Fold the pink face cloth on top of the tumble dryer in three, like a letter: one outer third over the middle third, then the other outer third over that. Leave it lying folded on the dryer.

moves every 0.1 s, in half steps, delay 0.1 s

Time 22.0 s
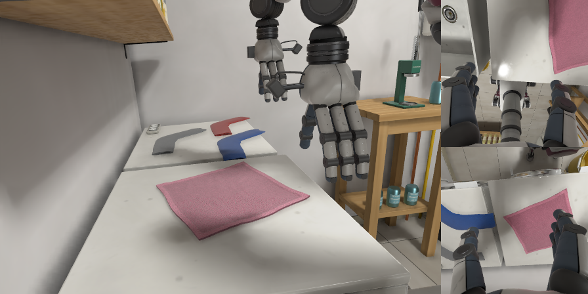C518 R534529466500600500511500401126t500425645i523574647m500574647r477574647e590432424 L540542367500600500489500599126t500576645i523426647m500426647r477426647e598437338

hold
Li500498499r500498499
Li500490495r500490495
Li500486493r500486493
Li500480489r500480489
Li500484491r500484491
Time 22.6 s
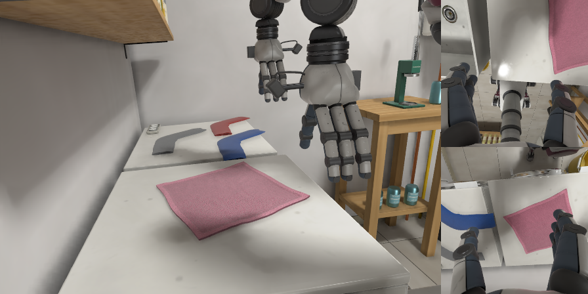C518 R534529466500600500511500401126t500425645i523574647m500574647r477574647e590432424 L540542367500600500489500599126t500576645i523416642m500426647r477416642e598437338

Li500487491r500487491
Li500491492r500491492
hold
hold
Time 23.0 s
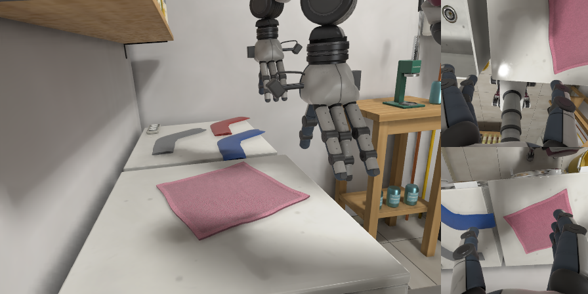C518 R534529466500600500511500401126t500425645i523574647m500574647r477574647e590432424 L540542367500600500489500599126t500576645i523400632m500426647r477400632e598437338

Ri500503499r500503499
Ri500511495r500511495 Li500499500r500499500
Ri500517491r500517491
Ri500519489r500519489
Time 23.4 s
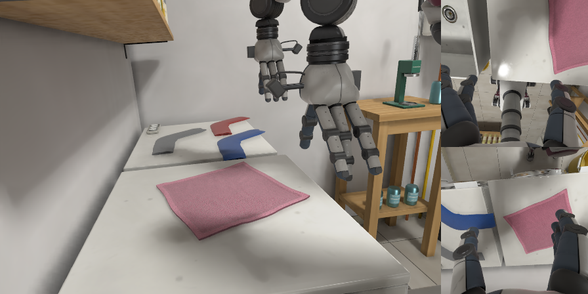C518 R534529466500600500511500401126t500425645i523579645m500574647r477579645e590432424 L540542367500600500489500599126t500576645i523397628m500426647r477397628e598437338

Ri500514491r500514491
Ri500512491r500512491
Ri500509493r500509493
hold
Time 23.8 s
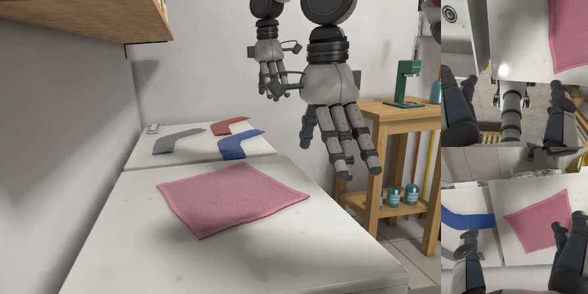C518 R534529466500600500511500401126t500424645i523597633m500574647r477597633e590432424 L540542367500600500489500599126t500576645i523397629m500426647r477397629e598437338

Ri500504497r500504497
R500506500 L500506500
R500518500e496516499 L500518500e496516499
R498536500500500498500e494532497 L500536500500500498500e494532499
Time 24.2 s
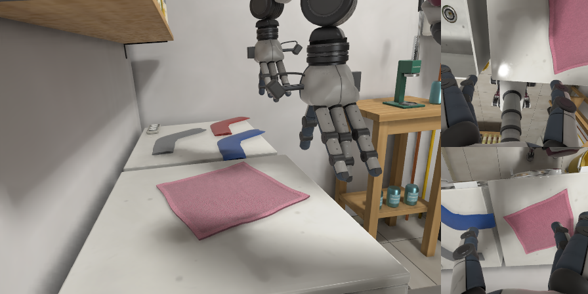C518 R534529466500600500511500401126t500424645i523603629m500574647r477603629e590432424 L540542367500600500489500599126t500576645i523398629m500426647r477398629e598437338

R496550501e489544495 L498550500e490542499
R496558501e485546494 L496558501e486544500
R500554500e485542494 L500554500e486540500
R500544500500500500500e489536493 L502544500e488534500
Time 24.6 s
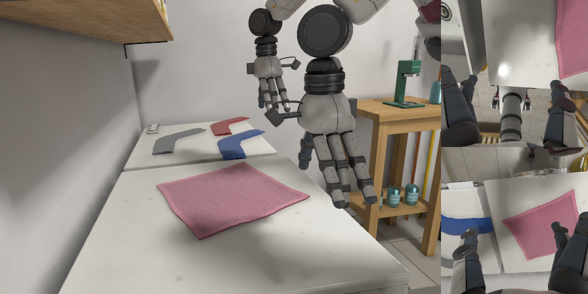C518 R533541466501600500511500401126t500424645i523603629m500574647r477603629e587441423 L539554367501600500489500599126t500576645i523398629m500426647r477398629e595446338

R500540500e489534493 L500540500500500498500e490532497
R500540500e489534493 L498542500e488532498
R500540500e489534491 L500540500e490530497
R500540500e489534491 L500538500e492526497
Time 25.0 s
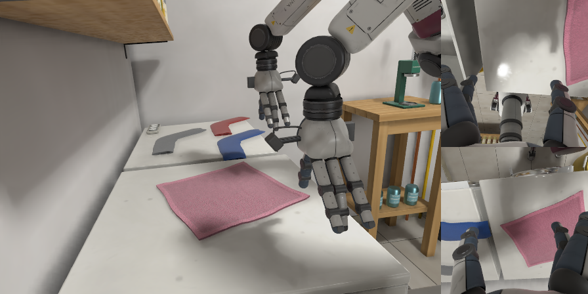C518 R533550466501600500511500401126t500424645i523603629m500574647r477603629e584449422 L539564367502600500488500599126t500576645i523398629m500426647r477398629e592453337

R502536500e491532491 L502534500500500502500e492524497
R500524500e497526490 L500524500e497518494
R502506500500500502500e503512492 L500506500500500502500
R504496499 L500496500500500502500
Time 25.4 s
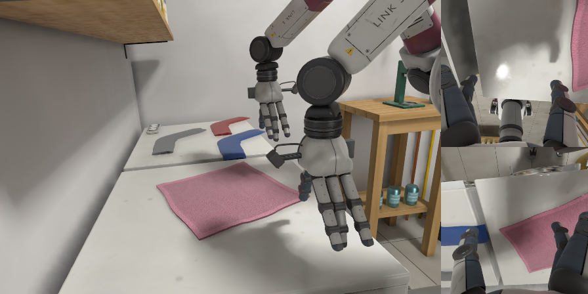C518 R533557466501600500511500401126t500424645i523603629m500574647r477603629e582456420 L539570367501600500488500599126t500576645i523398629m500426647r477398629e591459337

hold
R502504500
hold
Rt500501500m500499500 Lt500499500m500501500
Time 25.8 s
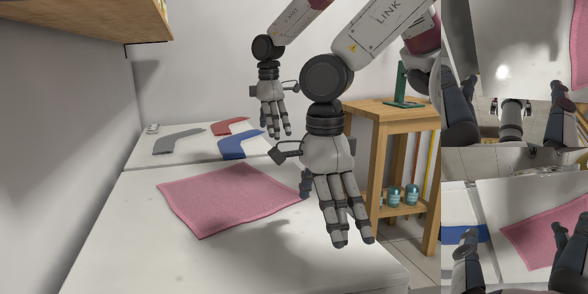C518 R534556466500600500512500401126t500424645i523603629m500574647r477603629e583456420 L540569367500600500488500599126t500576645i523398629m500426647r477398629e591458337

R497500490500498502500t500509500m500491500 L504498499500506500500t500491500m500509500
R486502474499496504500t500512500m500488500 L508498497500514502500t500488500m500512500
R471508451497494506500t500511500m500489500 L509500493502524502500t500489500m500511500
R463510436497494508500t500509499m500490499e508502481 L511498490502532502500t500491499m500511499
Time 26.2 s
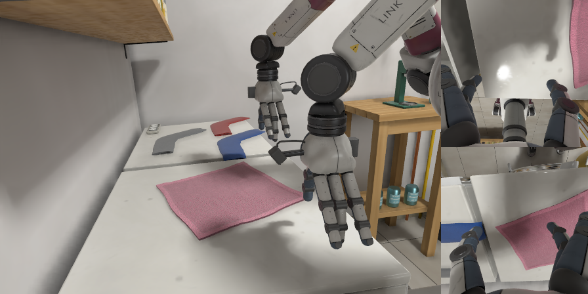C518 R532556462498600499513500401113t500433646i523603629m500564647r477603629e583456418 L540569366499600500496500600113t500567646i523398629m500436647r477398629e592458336

R460510429497492510500t500507499m500489499e511494492 L515494490503536504500t500493500m500511500
R458510427498490512500t500506500m500489500e510492499 L515494490503538504500t500494500m500511500
R458510427498490512500t500506500m500488500e507492505 L515496490502538502500t500494500m500512500
R458510425496490513500t500507500m500487500e502500498 L515498490502538502500t500493499m500512500
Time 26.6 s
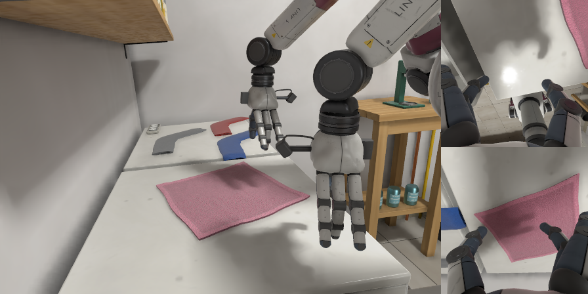C518 R523559447490600498520500402093t500441645i523603629m500552647r477603629e585456416 L543568364497600503523498597093t500559646i523398629m500448647r477398629e593456330

R458510427495490511500t500508500m500488500e500500500 L515496490502538502500t500492499m500512500
R460510427497492510500t500509500m500488500e496502501 L515494490503538504500t500492499m500512500
R458510427496492513500t500509500m500488500 L515496490503538504500t500492500m500512500
R458512427496490513500t500509500m500489500e490510497 L515496490502538502500t500491500m500512500
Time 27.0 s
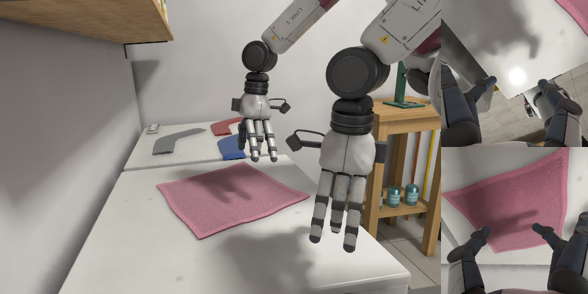C518 R513561430483598495526499403071t500449645i523603629m500537647r477603629e585456415 L547566362496600505550497587071t500551645i523398629m500462647r477398629e594454323

R458512427496490513500t500509500m500495500e488512500 L513496490502538502500t500490500m500505500
R458512427495490511500t500509500m500496500e487514496 L513496490502538502500t500490500m500505500
R460512427497490510500t500509500e484516498 L515494490503538504500t500490500
R458512427498490512500t500511500e481518496 L515496490503538504500t500488500
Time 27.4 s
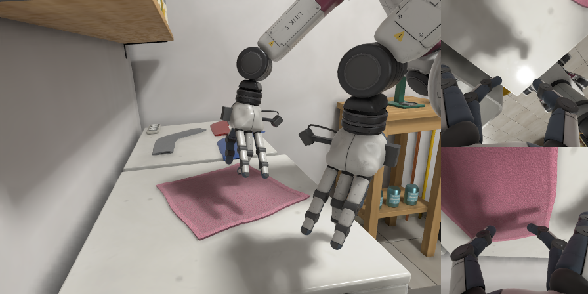C518 R504563414475596491533499406054t500458645i523603629m500530647r477603629e583459413 L550565360496600508573497568053t500541645i523398629m500470647r477398629e594454315

R458514429496492513500t500504500e481520494 L513496490502536502500t500496500m500507499
R458514429496492513500t500509498i500497502m500484496r500497502e479524495 L513496490502536502500t500486497i500502502m500523492r500502502
R460516427496490513500t500504500i500500499m500499500r500500499e476526499 L515496490503538504500t500495500i500500499m500499500r500500499
R458516427497490510500t500510498i500499501m500489497r500499501e472530502 L515496490503538504500t500488498i500501501m500511497r500501501
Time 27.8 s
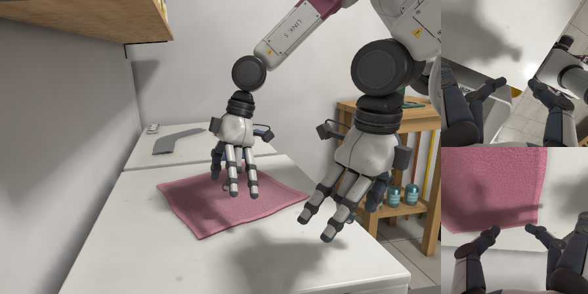C518 R495566398468594487540501408038t500466645i523601630m500522645r477601630e578464412 L553565358496599511589498545030t500531644i523398630m500483644r477398630e595455307

R461514435497492510500t500503500i500502498m500507501r500502498e477530495 L513494492502534502500t500501501i500498498m500487504r500498498
R468520444497492510500m500506501e479530495 L511496492500530502500t500502501
R476520457497494508500e482524500 L507498493500524502500
R484518472497496506500e484518504 L507498495500518500500
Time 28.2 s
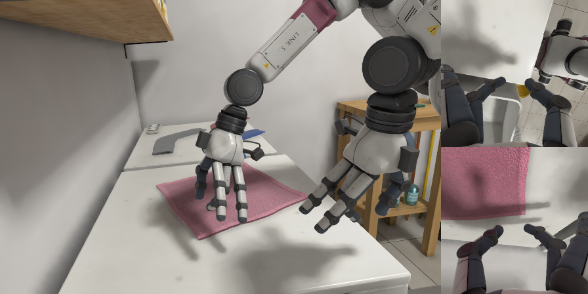C518 R487570385462591483545502411037t500471644i523602629m500526646r477602629e573470410 L555564356497599513598500522036t500528645i523399631m500475647r477399631e596456300

R490510483e490512501 L504498497500510500500
Re496504503
hold
hold
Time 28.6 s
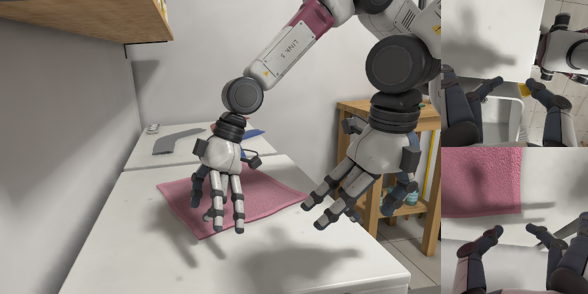C518 R485572382460590482546503411039t500471645i523602629m500528646r477602629e571473411 L556563355497599514599500516040t500529645i523399631m500472647r477399631e596457297

hold
R502514502
R504538503500498500500
R504548503
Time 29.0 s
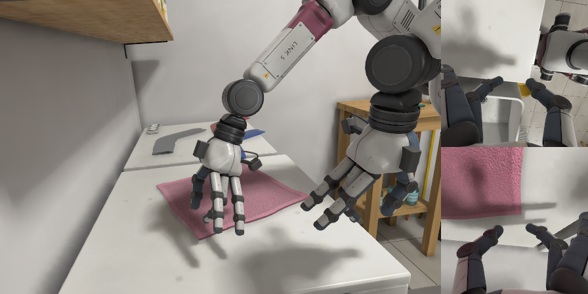C518 R486575382460590482547503412039t500471645i523602629m500528646r477602629e570475411 L556563356498599514599500516040t500529645i523399631m500472647r477399631e596457297

R502540502
R502530502
R500522500
R500516500
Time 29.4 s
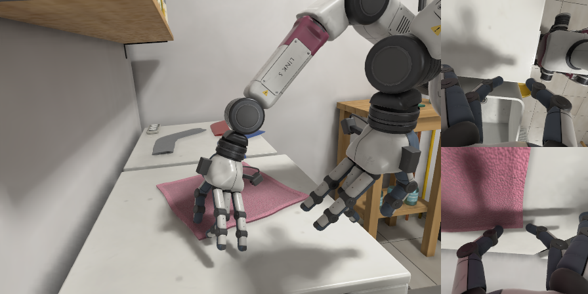C518 R486582382460590482547502412039t500471645i523602629m500528646r477602629e567479411 L556563356498599513599500516040t500529645i523399631m500472647r477399631e596457297

R500508500
R498506500
hold
R500504500t500499501
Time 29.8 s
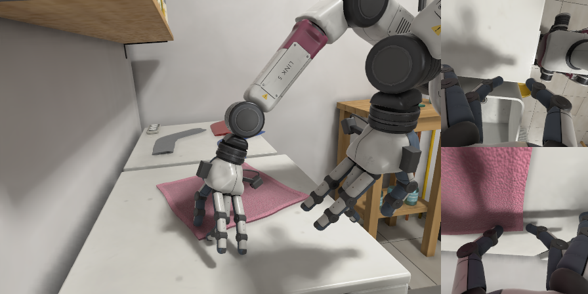C518 R486583382460590481547502412039t500471645i523602629m500528646r477602629e567479411 L556563356498599514599500516040t500529645i523399631m500472647r477399631e596457297

Rm500500501
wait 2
Rt500501500
R498506500t500505500m500496501
R496504503m500496500
R497504504t500505500m500495500
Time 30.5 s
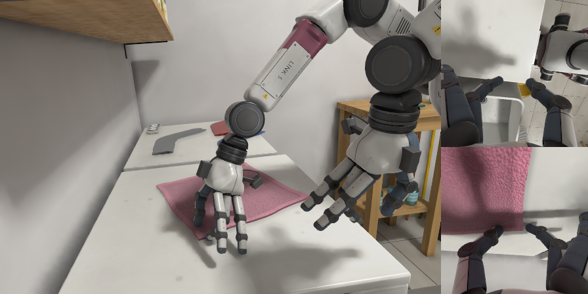C518 R486583382460590481547502412037t500472645i523602629m500527647r477602629e567479411 L556563356498599514599500516040t500529645i523399631m500472647r477399631e596457297

R497506506t500505500m500495500
R497504506t500505500m500495500
R497504506t500505500m500495500
R497506504t500505500m500495500
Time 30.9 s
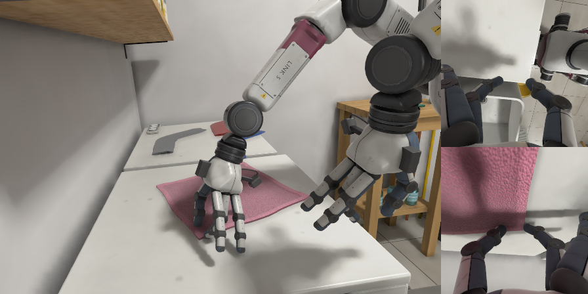C518 R485583383460590481547502412028t500477645i523602629m500523647r477602629e567479411 L556563356498599514599500516040t500529645i523399631m500472647r477399631e596457297

R497504504t500505500m500495500
R497504504t500505500m500495500
R497504504t500505500m500495500
R499506506t500505500m500495500
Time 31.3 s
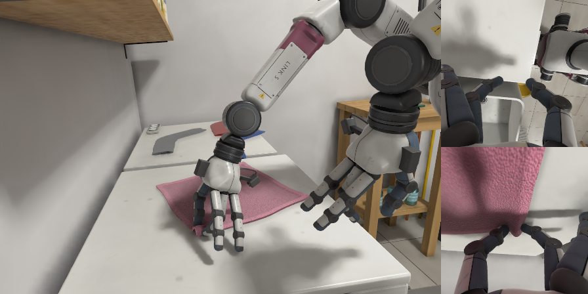C518 R485583384460590482547503412018t500482645i523602629m500518647r477602629e566479412 L556563356498599514599500516040t500529645i523399631m500472647r477399631e596457297

R499506504t500505500m500495500
R499504504t500505500m500495500
R499506504t500505500m500495500
R498506502t500505500m500495500
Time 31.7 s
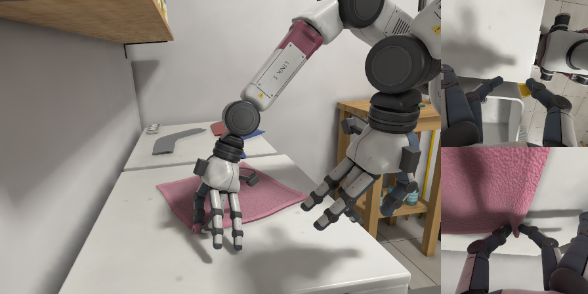C518 R484583386460590482547503412008t500487645i523602629m500513647r477602629e566479413 L556563356498599514599500516040t500529645i523399631m500472647r477399631e596457297

Rt500505500m500495500
Rt500503500m500494500
Rt500500499m500493500
Rt500500499m500493499
Rm500492499
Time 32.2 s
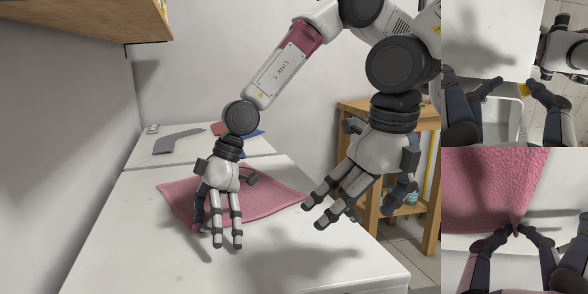C518 R484583386460590481547503412005t500488646i523602629m500510648r477602629e566479413 L556563356498599514599500516040t500529645i523399631m500472647r477399631e596457297

R498502500m500492499
R501494504m500496498
R504486512t500509496i500499501m500486493r500499501
R513472524t500515494i500497503m500479489r500497503e520468501
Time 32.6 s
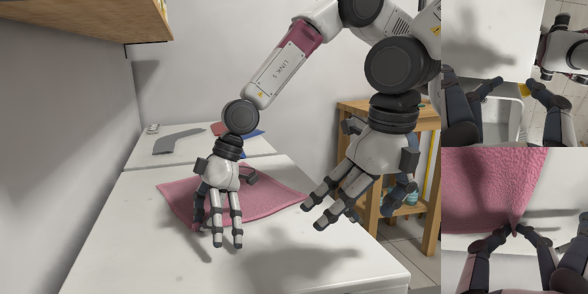C518 R485582386460590481547502412004t500486646i523602629m500508648r477602629e566479413 L556563356498599514599500516040t500529645i523399631m500472647r477399631e596457297

R528460541t500512496i500494505m500483492r500494505e527452508 Le501498504
R540462555t500510497i500494505m500486494r500494505e527446525
R551478568t500510496i500494505m500485493r500494505e527446537
R558490571t500512495i500494505m500482491r500494505e524450547
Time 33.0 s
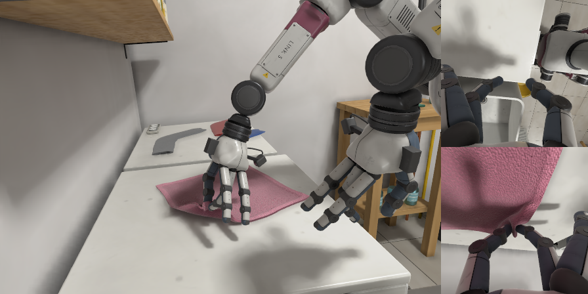C518 R493574398460590481547502412003t500487645i523596634m500508648r477596634e573467418 L556563356498599514599500516040t500529645i523399631m500472647r477399631e596457298

R562500570t500513494i500493505m500480489r500493505e518458560
R562508568t500512495i500493504m500482491r500493504e513466569
R560514569t500510496i500493504m500485493r500493504e508476578
R554516557t500509497i500493504m500486494r500493504e506484572
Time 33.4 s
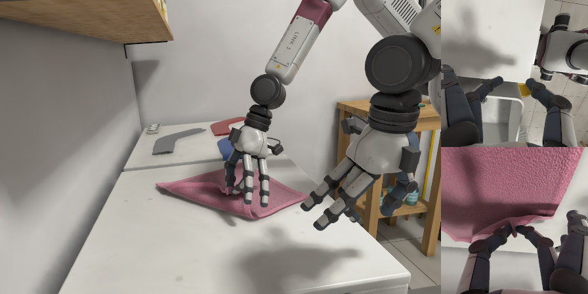C518 R505575411460590481547503412003t500488645i523589639m500508648r477589639e575460430 L556563356498599514599500516040t500529645i523399631m500472647r477399631e596457298

R547514536i500493504r500493504
R532508500i500493504r500493504
R517508463i500494503r500494503
R502506437i500495502m500485493r500495502
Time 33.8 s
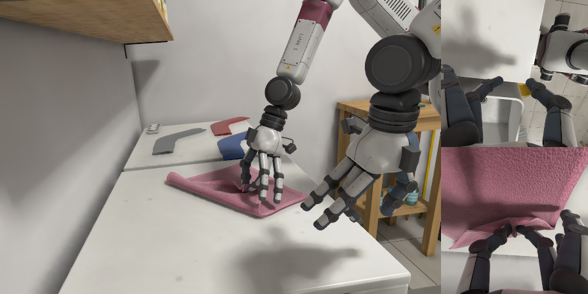C518 R513577416460590481547503412003t500488646i523582643m500508648r477582643e576458441 L556563356498599513599500516040t500529645i523399631m500472647r477399631e596457298

R492506426
R484504427i500498501r500498501
R481504436
R484504456
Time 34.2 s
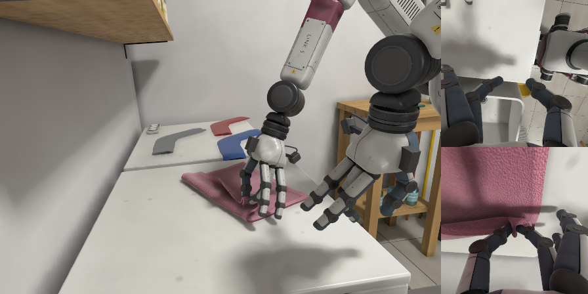C518 R511578399460590482547503412003t500488646i523578645m500508648r477578645e577460422 L556563356498599513599500516040t500529645i523399631m500472647r477399631e596457298

R491502481
hold
R500500500
hold
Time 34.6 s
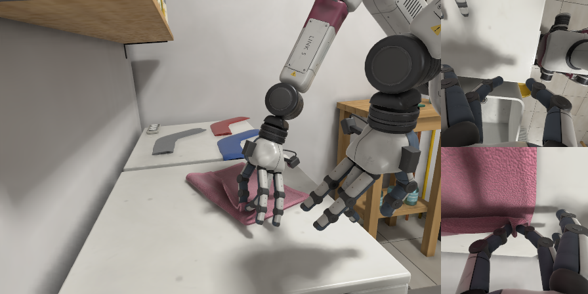C518 R510579397460590482547503412003t500488646i523578645m500508648r477577645e577461420 L556563356498599513599500516040t500529645i523399631m500472647r477399631e596457298

hold
hold
hold
Rt500508497i500501499m500487494r500501499 L498502512502506500500
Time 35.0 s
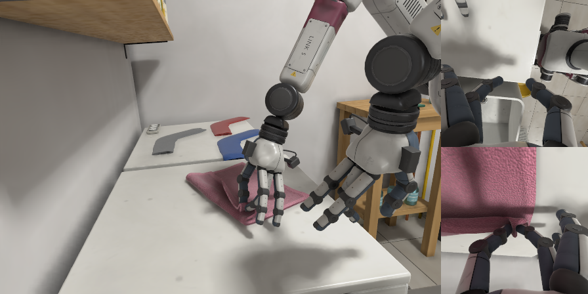C518 R510579396460590482547503412003t500488646i523577645m500508648r477577645e577461420 L556563356498599513599500516040t500529645i523399631m500472647r477399631e596457298

Rt500499498i500510495m500498496r500510495 L496502527502512500500
R500500502t500488499i500514492m500512498r500514492 L493504539500516502500
R500496502t500483500i500519488m500519499r500519488 L492504547500520502500e475516524
R498486502500502498500t500482500i500514491m500520500r500514491 L491504552502522502500
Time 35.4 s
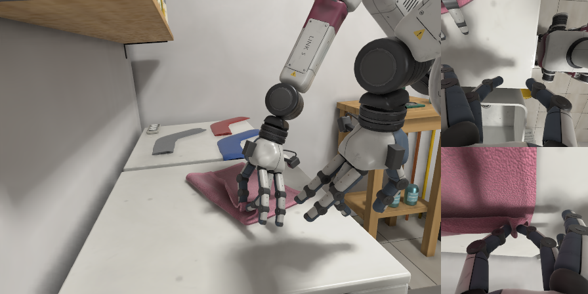C518 R510579397460590482547503412012t500483645i523587640m500513646r477587640e577461420 L555564362498599514600501506040t500529645i523399631m500472647r477399631e593458301

R497474506t500489500i500510493m500513500r500510493 L490506550502524502500
R497464523501504496500t500495500i500506495m500505500r500506495 L490504550502524502500
R502460542501506492500t500499500i500505496r500505496e524480497 L493504551502522502500
R500464561501508490500e516480514 L491506552502522502500
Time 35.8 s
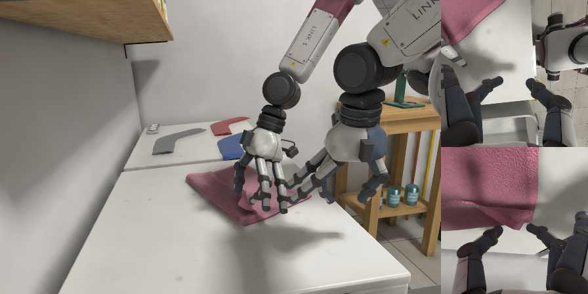C518 R509572400462591483545502411041t500470645i523600631m500529646r477600631e581459417 L553565373500599516599502489040t500529645i523399631m500472647r477399631e588463306

R500470577500508488500e511484519 L491506552502522502500
R501476587500508488500 L491506552503522504500
R503480586500508488500 L491506552502522502500
R503486586500508488500 L491506552502522502500
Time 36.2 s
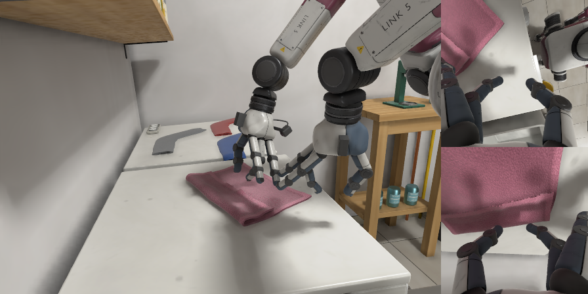C518 R510566417469594485540498408041t500470645i523601631m500529646r477603629e583455421 L551566384501599517596504472040t500529645i523398630m500472647r477399631e583467313

R504492588500508488500i500502498 L491508552502522502500i500498498
R504496590500510488500 L490508550502522502500
R504498590500510486500i500502498 L491506552502522502500e478534529
R504502588502508488500i500503498e479514521 L491508552502522502500e478534533
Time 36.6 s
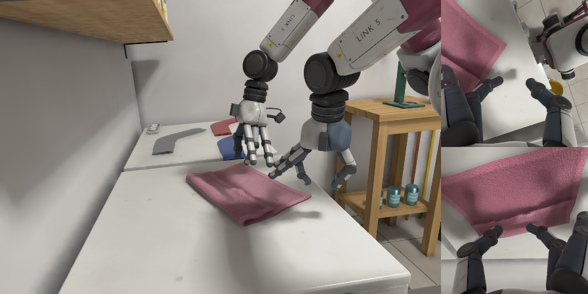C518 R511565436477596486533495406041t500470645i523601630m500529646r477603629e582454428 L549567395502598518590506456040t500529645i523398630m500472647r477399631e579472321

R504506588502508488500i500501499e475520511 L489508550502522502500e483530537
R502508589500508488500e471526512 L490508550502522502500i500498498e485530538
R502512589500508488500e469526526 L490508550502522502500e487528538
R504518588502508488500i500502498e471526538 L492508545500520502500e489530536
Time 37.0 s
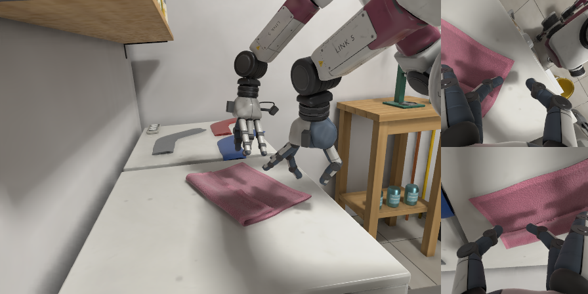C518 R512566456485598488527492404041t500470645i523601631m500529646r477603629e576458432 L547569406505598519581507442040t500529645i523398630m500472647r477399631e575479328

R505520584503508490500 L493506537500516502500e494522529
R503520568501508492500 L496508527502512502500
R501518550501506494500 L498508518502510502500
R501510526501504496500 L499506508
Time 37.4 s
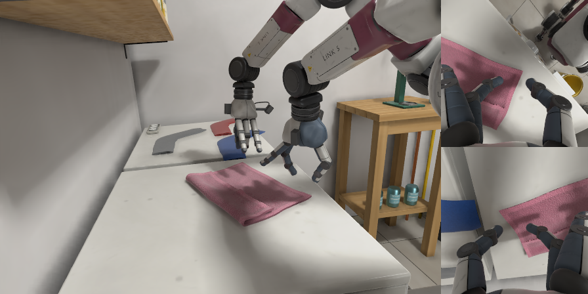C518 R513570472492599489521491403041t500470645i523601631m500529646r477603629e570464441 L546571414506598519574508433040t500529645i523398630m500472647r477399631e573484335

R501504508i500503497
hold
hold
R500504500 L498504500
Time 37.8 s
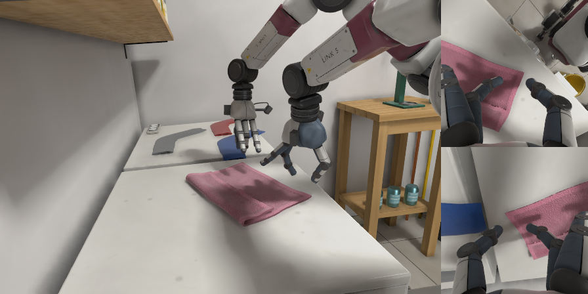C518 R513571474493599490519491402041t500470645i523600631m500529646r477603629e569466443 L546571414506598519573509432040t500529645i523398630m500472647r477399631e573485336

R500524500 L500522498
R500544498 L502542498
R500546498 L500546498
R500532500 L500538498
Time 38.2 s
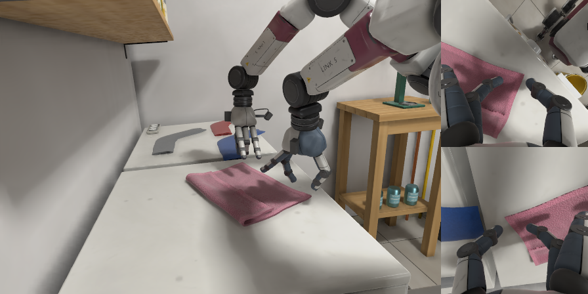C518 R513577474493599490519491402041t500470645i523600631m500529646r477603629e567468443 L546577414506598519573509432040t500529645i523398630m500472647r477399631e572487337

R502520500 L502526498
R500514500 L502518500
R500512500 L500512502
R500508500
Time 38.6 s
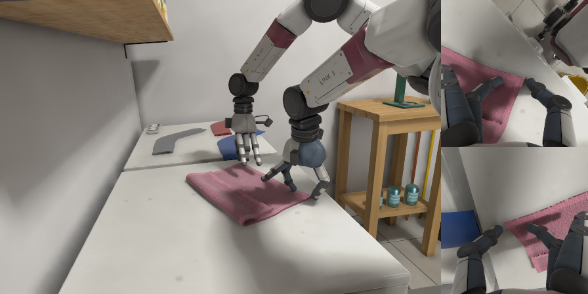C518 R513581474493599490519491402041t500470645i523600631m500529646r477603629e565471444 L546582414506598519573509432040t500530645i523398630m500472647r477399631e571490338

L500506500
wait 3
R498502500 L498504500
R498504500
R498506500 L498502500
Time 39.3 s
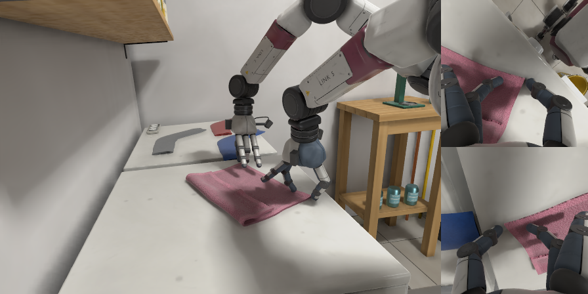C518 R513582474493599490519491402041t500470645i523600631m500529646r477603629e565472444 L546582414506598518573508432040t500529645i523398630m500472647r477399631e571490338

R500506498500500498500
R500504498 L500504500
hold
hold
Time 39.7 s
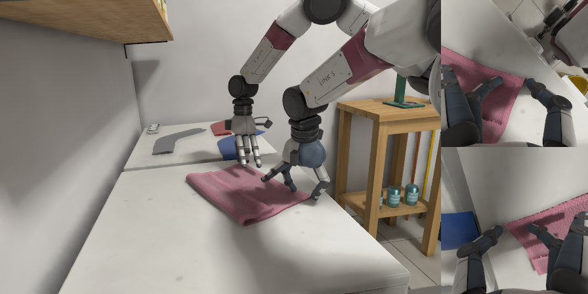C518 R513582474493599490519492402041t500470645i523600631m500529646r477603629e564472444 L546582414506598519573508432039t500529645i523398630m500472647r477399631e571490338

Rt500505500i500502498m500495500 L498504502t500496501i500499499m500506500r500498498
R499504496 L496504503t500496500
R501504494m500495500 L495502505
R501504494t500505500m500495500 L495504505t500495500m500506500
R501504494t500505500m500495500 L495502505t500495500m500506500
R501504492m500495500 L495502505t500495500m500506500
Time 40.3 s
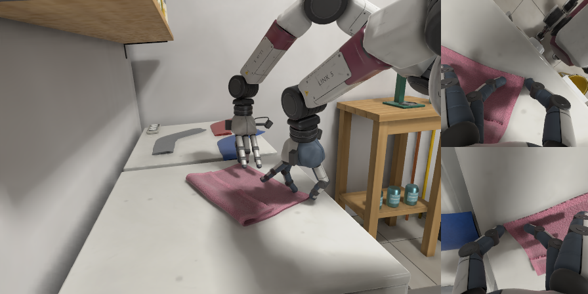C518 R513582473493599490519492402032t500474645i523600632m500523646r477603629e565472443 L545582414506598518573508432031t500527645i523399631m500478647r477400631e571490338

Rt500505500m500495500 L495502505t500495500m500506500
R501504494m500495500 L495504505500498500500t500495500m500506500
R501504492t500504500m500495500 L495502505t500495500m500506500
R501504492t500504500m500495500 L495502505t500495500m500506499
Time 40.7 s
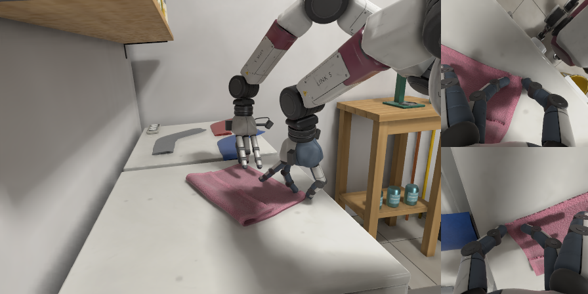C518 R513583472493599490519492402022t500478645i523600632m500518647r477603629e565472443 L544582415506598518573508432020t500522645i523399631m500485647r477400631e571491339

R501504492t500504500m500495500 L495504505t500495500m500507499
R501504492t500504500m500495500 L495504505t500495500m500506499
Rt500504500m500495500 L497502504t500495500m500505500
R499504496t500504500m500495500 L497504504t500495500m500505500
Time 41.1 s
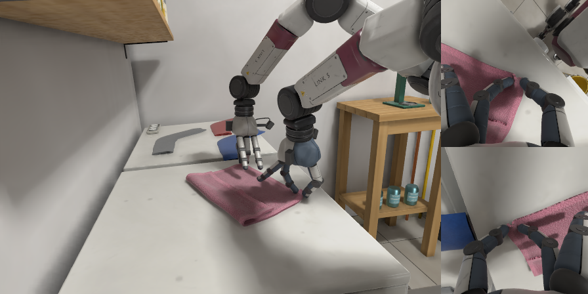C518 R514583471493599490519492402013t500481645i523600632m500513647r477603629e565471442 L543582416506598518574508433009t500518645i523399631m500491647r477400631e571492340

R499504496t500504500m500495500 Lt500495500m500505500
R499504496t500504500m500494499 L498504502t500495500m500506500
R500506498t500505500m500494499 Lt500494500m500507499
Rt500505500m500494499 L498504502m500504499
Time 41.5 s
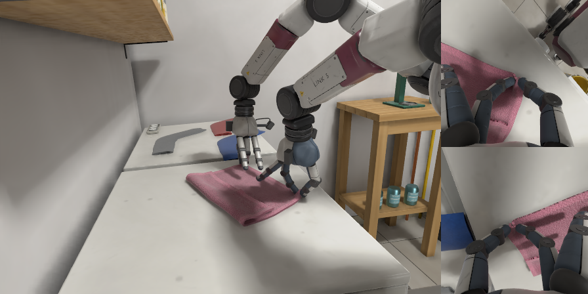C518 R514583470493599490519491402007t500485645i523600632m500509647r477603629e565471441 L543582417506598518574508433003t500515645i523399631m500494648r477400631e571492341

Rt500505500m500494499 Lt500497499m500505498
Rt500506500m500498499 Lt500490496i500499499m500515493r500499499
R500506498 Lt500485493i500503502m500524488r500502502
R498498498t500507499 L498498500t500481491i500506505m500529483r500506505
R496484497t500507499 L496482499i500507505r500507506
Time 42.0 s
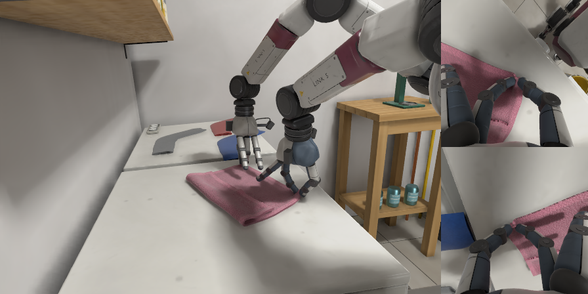C518 R514582470493599490519491402004t500488646i523600632m500509648r477603629e565471441 L543582417506598518574508433001t500514646i523402634m500495648r477401632e571492341

R489462491t500503499 L487460496i500505504r500507506
R480442487t500508496i500502498m500486494r500498501 L478442489t500486494i500504503m500521489r500506504
R465438478t500514493i500499501m500477489r500495504 L465438478t500490496i500502501m500515493r500504503
R448446471t500518491i500495504m500472485r500494505 L445446469r500504502
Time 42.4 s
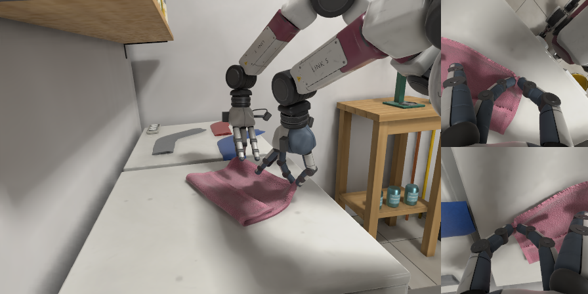C518 R509571467493599490519491402002t500490646i523599632m500509648r477601631e567468437 L538571414505598519574509433001t500514646i523411640m500495648r477410639e572488338

R435462464i500493505r500494505e490516485 L432462463r500504503
R428480459i500493505r500494505 L428480459i500503502r500503501
R432502461i500493505r500494505 L432502461i500505503r500503502
R437524464i500493504r500493505 L437524464r500499499
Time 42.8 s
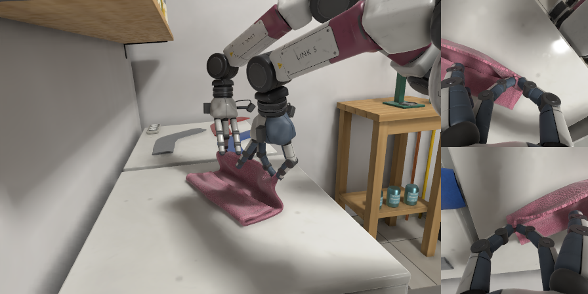C518 R496566460494599490519491402001t500490646i523592638m500509647r477595635e565472434 L525566407506598519574508433002t500514646i523412641m500495648r477413641e571490336

R450536472i500493504r500493504 L450536472i500502501e486546500
R465542482r500495503 L465540480i500501500
R481532490i500495503r500495503 L480532489i500501500
Ri500495503r500493504 L494516497i500502501
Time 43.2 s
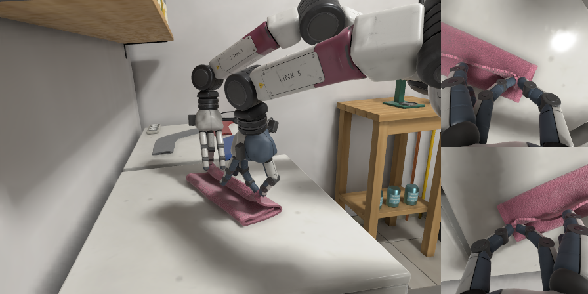C518 R487574455494599490519491402001t500490646i523585642m500509647r477588640e559483433 L515573401506598519574508433002t500514646i523416643m500495648r477416643e568499336

R500504500r500494503 Li500503502
Ri500498501 Li500504502
Rr500497501 Li500502501
Rr500497501
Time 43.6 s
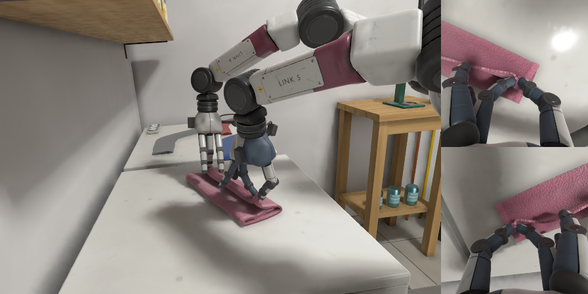C518 R486574454493599490519491402001t500490646i523581644m500509647r477581644e558485433 L515574401506598519574508433002t500514646i523420644m500495648r477416643e568500336

R500500500i500499500r500497501 Li500501500
L500500498
hold
Ri500498501 Li500502500
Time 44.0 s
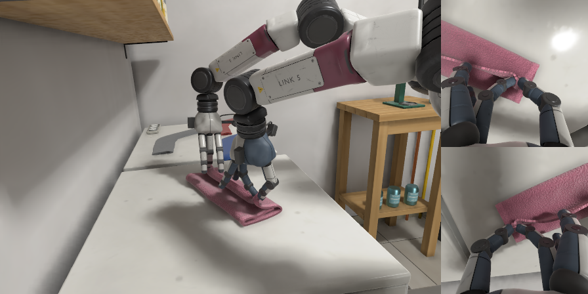C518 R486574454493599490519491402001t500490646i523579645m500509647r477578645e558485433 L515574401506598518574508433002t500514646i523421645m500495648r477416643e567500336

hold
R491502495 L496500499
R478504487i500499500 L489502495
R476504485 L489506493
R487502492
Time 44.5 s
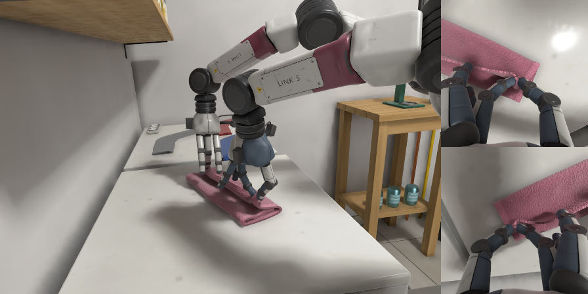C518 R484575453494599490519491402001t500490646i523578645m500509647r477578645e557487433 L514574400506598519574508433002t500514646i523423645m500495648r477416643e567501336

hold
hold
L500500500
Rt500517491 Lt500490496i500499500r500497498
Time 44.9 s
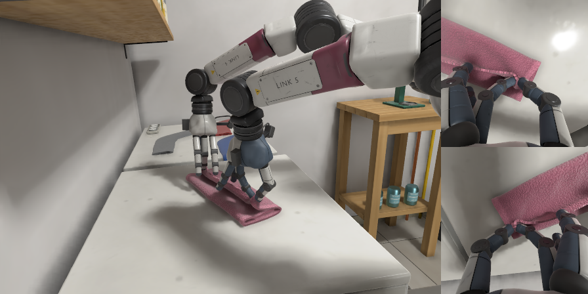C518 R483575452493599490519491402001t500490646i523577645m500509647r477578645e556489433 L514575400506598518574508433002t500514646i523423645m500495648r477416643e567501336

Rt500507495i500506497m500485491r500505498 Lt500498498i500494498m500504497r500493495
R498498500t500485500i500516491m500511499r500516491 Lt500515500i500485492m500482500r500485489
Rt500468500i500516491m500531500r500518489 Lt500528499i500481489m500465499r500486490
Rt500465500i500518488m500536500r500519487 Lt500530499m500463499r500489492
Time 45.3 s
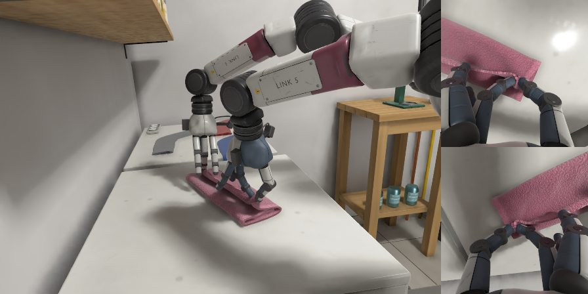C518 R482575452493599490519491402003t500488645i523583643m500509646r477583643e556489434 L513575400506598518574508433005t500516645i523417643m500493647r477413642e567501336

Rt500473499i500513490m500528500r500513490 Lt500522499i500488491m500474499
Rt500487499i500509493m500513499r500507494 Lt500511499i500492494m500488499r500496497
Rr500503497 Lr500496497
hold
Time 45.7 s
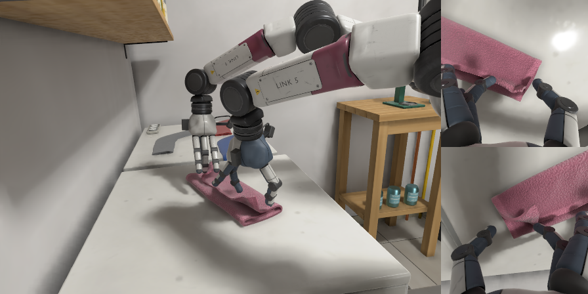C518 R482575452493599490519491402068t500456645i523600631m500542647r477601630e556489434 L513575400506598518574508433067t500543645i523400632m500458647r477405635e567501336

Lr500496496
R500498500 L500496500r500496496
R502490502 L502486500i500498498
R504480501 L504472499
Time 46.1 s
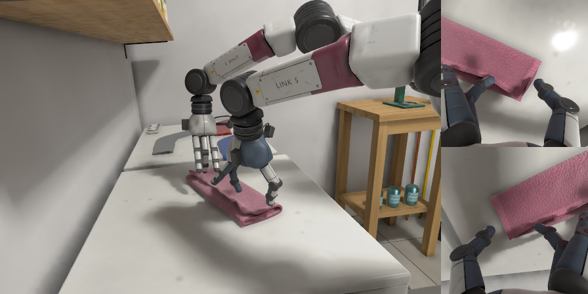C518 R482575452493599490519491402070t500456645i523602629m500543647r477602629e556489434 L513574400506598518574508433069t500544645i523399631m500457647r477402633e567501336

R506468503 L513458492
R511460505 L524448485
R521450509e520458499 L540446468
R532448516e527448503 L556452454e518438423
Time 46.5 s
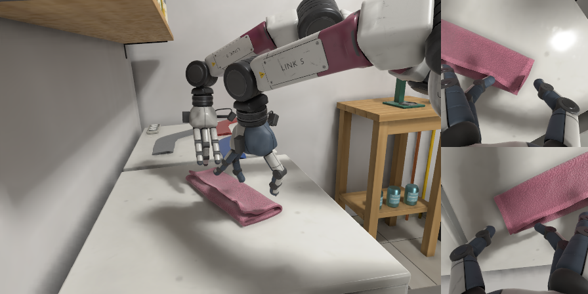C518 R484568453493599490519491402070t500456645i523602629m500543647r477602629e558485433 L516566398505598518574508433069t500544645i523399631m500457647r477402634e569494333

R543454520 L567462443
R550466524 L569476440
R545480522 L558488448
R537490517 L545494460
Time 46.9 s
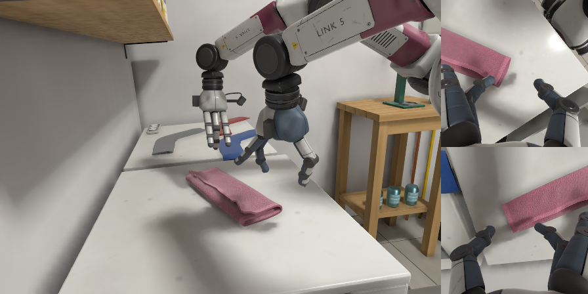C518 R492559457493599490519491402070t500456645i523602629m500543647r477602629e564473433 L530558387505598519574509433069t500544645i523399631m500457647r477402634e574480315

R519496510 L525498476
R506498503
hold
L500500500
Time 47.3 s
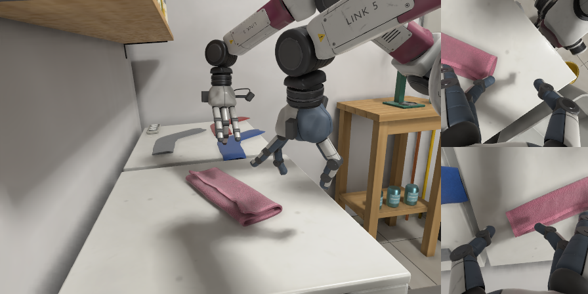C518 R497557459493599490519491402070t500456645i523602629m500543647r477602629e567469433 L536557381505598519574509433069t500544645i523399631m500457647r477402634e577476309

hold
hold
hold
hold
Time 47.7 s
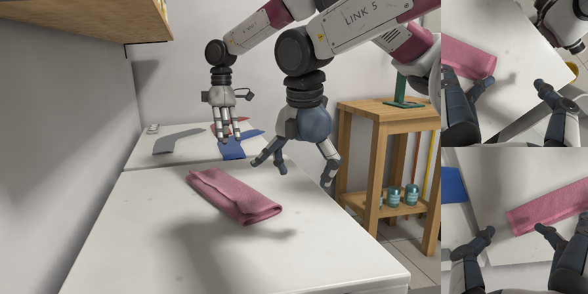C518 R497557460493599490519491402070t500456645i523602629m500543647r477602629e567469432 L536557381506598518574508433069t500544645i523399631m500457647r477402634e577477309

hold
hold
hold
hold
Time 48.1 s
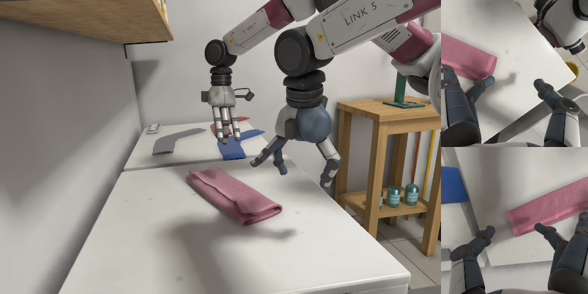C518 R497557459493599490519491402070t500456645i523602629m500543647r477602629e567469432 L536557381506598518574508433069t500544645i523399631m500457647r477402634e577477309

hold
hold
hold
hold
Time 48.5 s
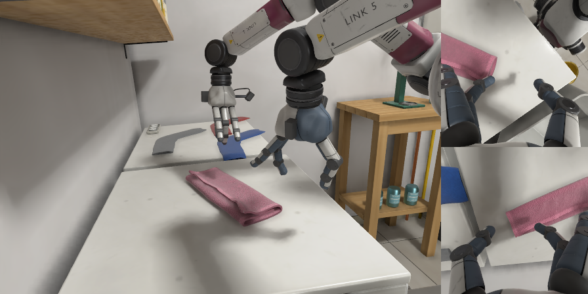C518 R497557460493599490519491402070t500456645i523602629m500543647r477602629e567469432 L536557381506598518574508433069t500544645i523399631m500457647r477402634e577477309

done
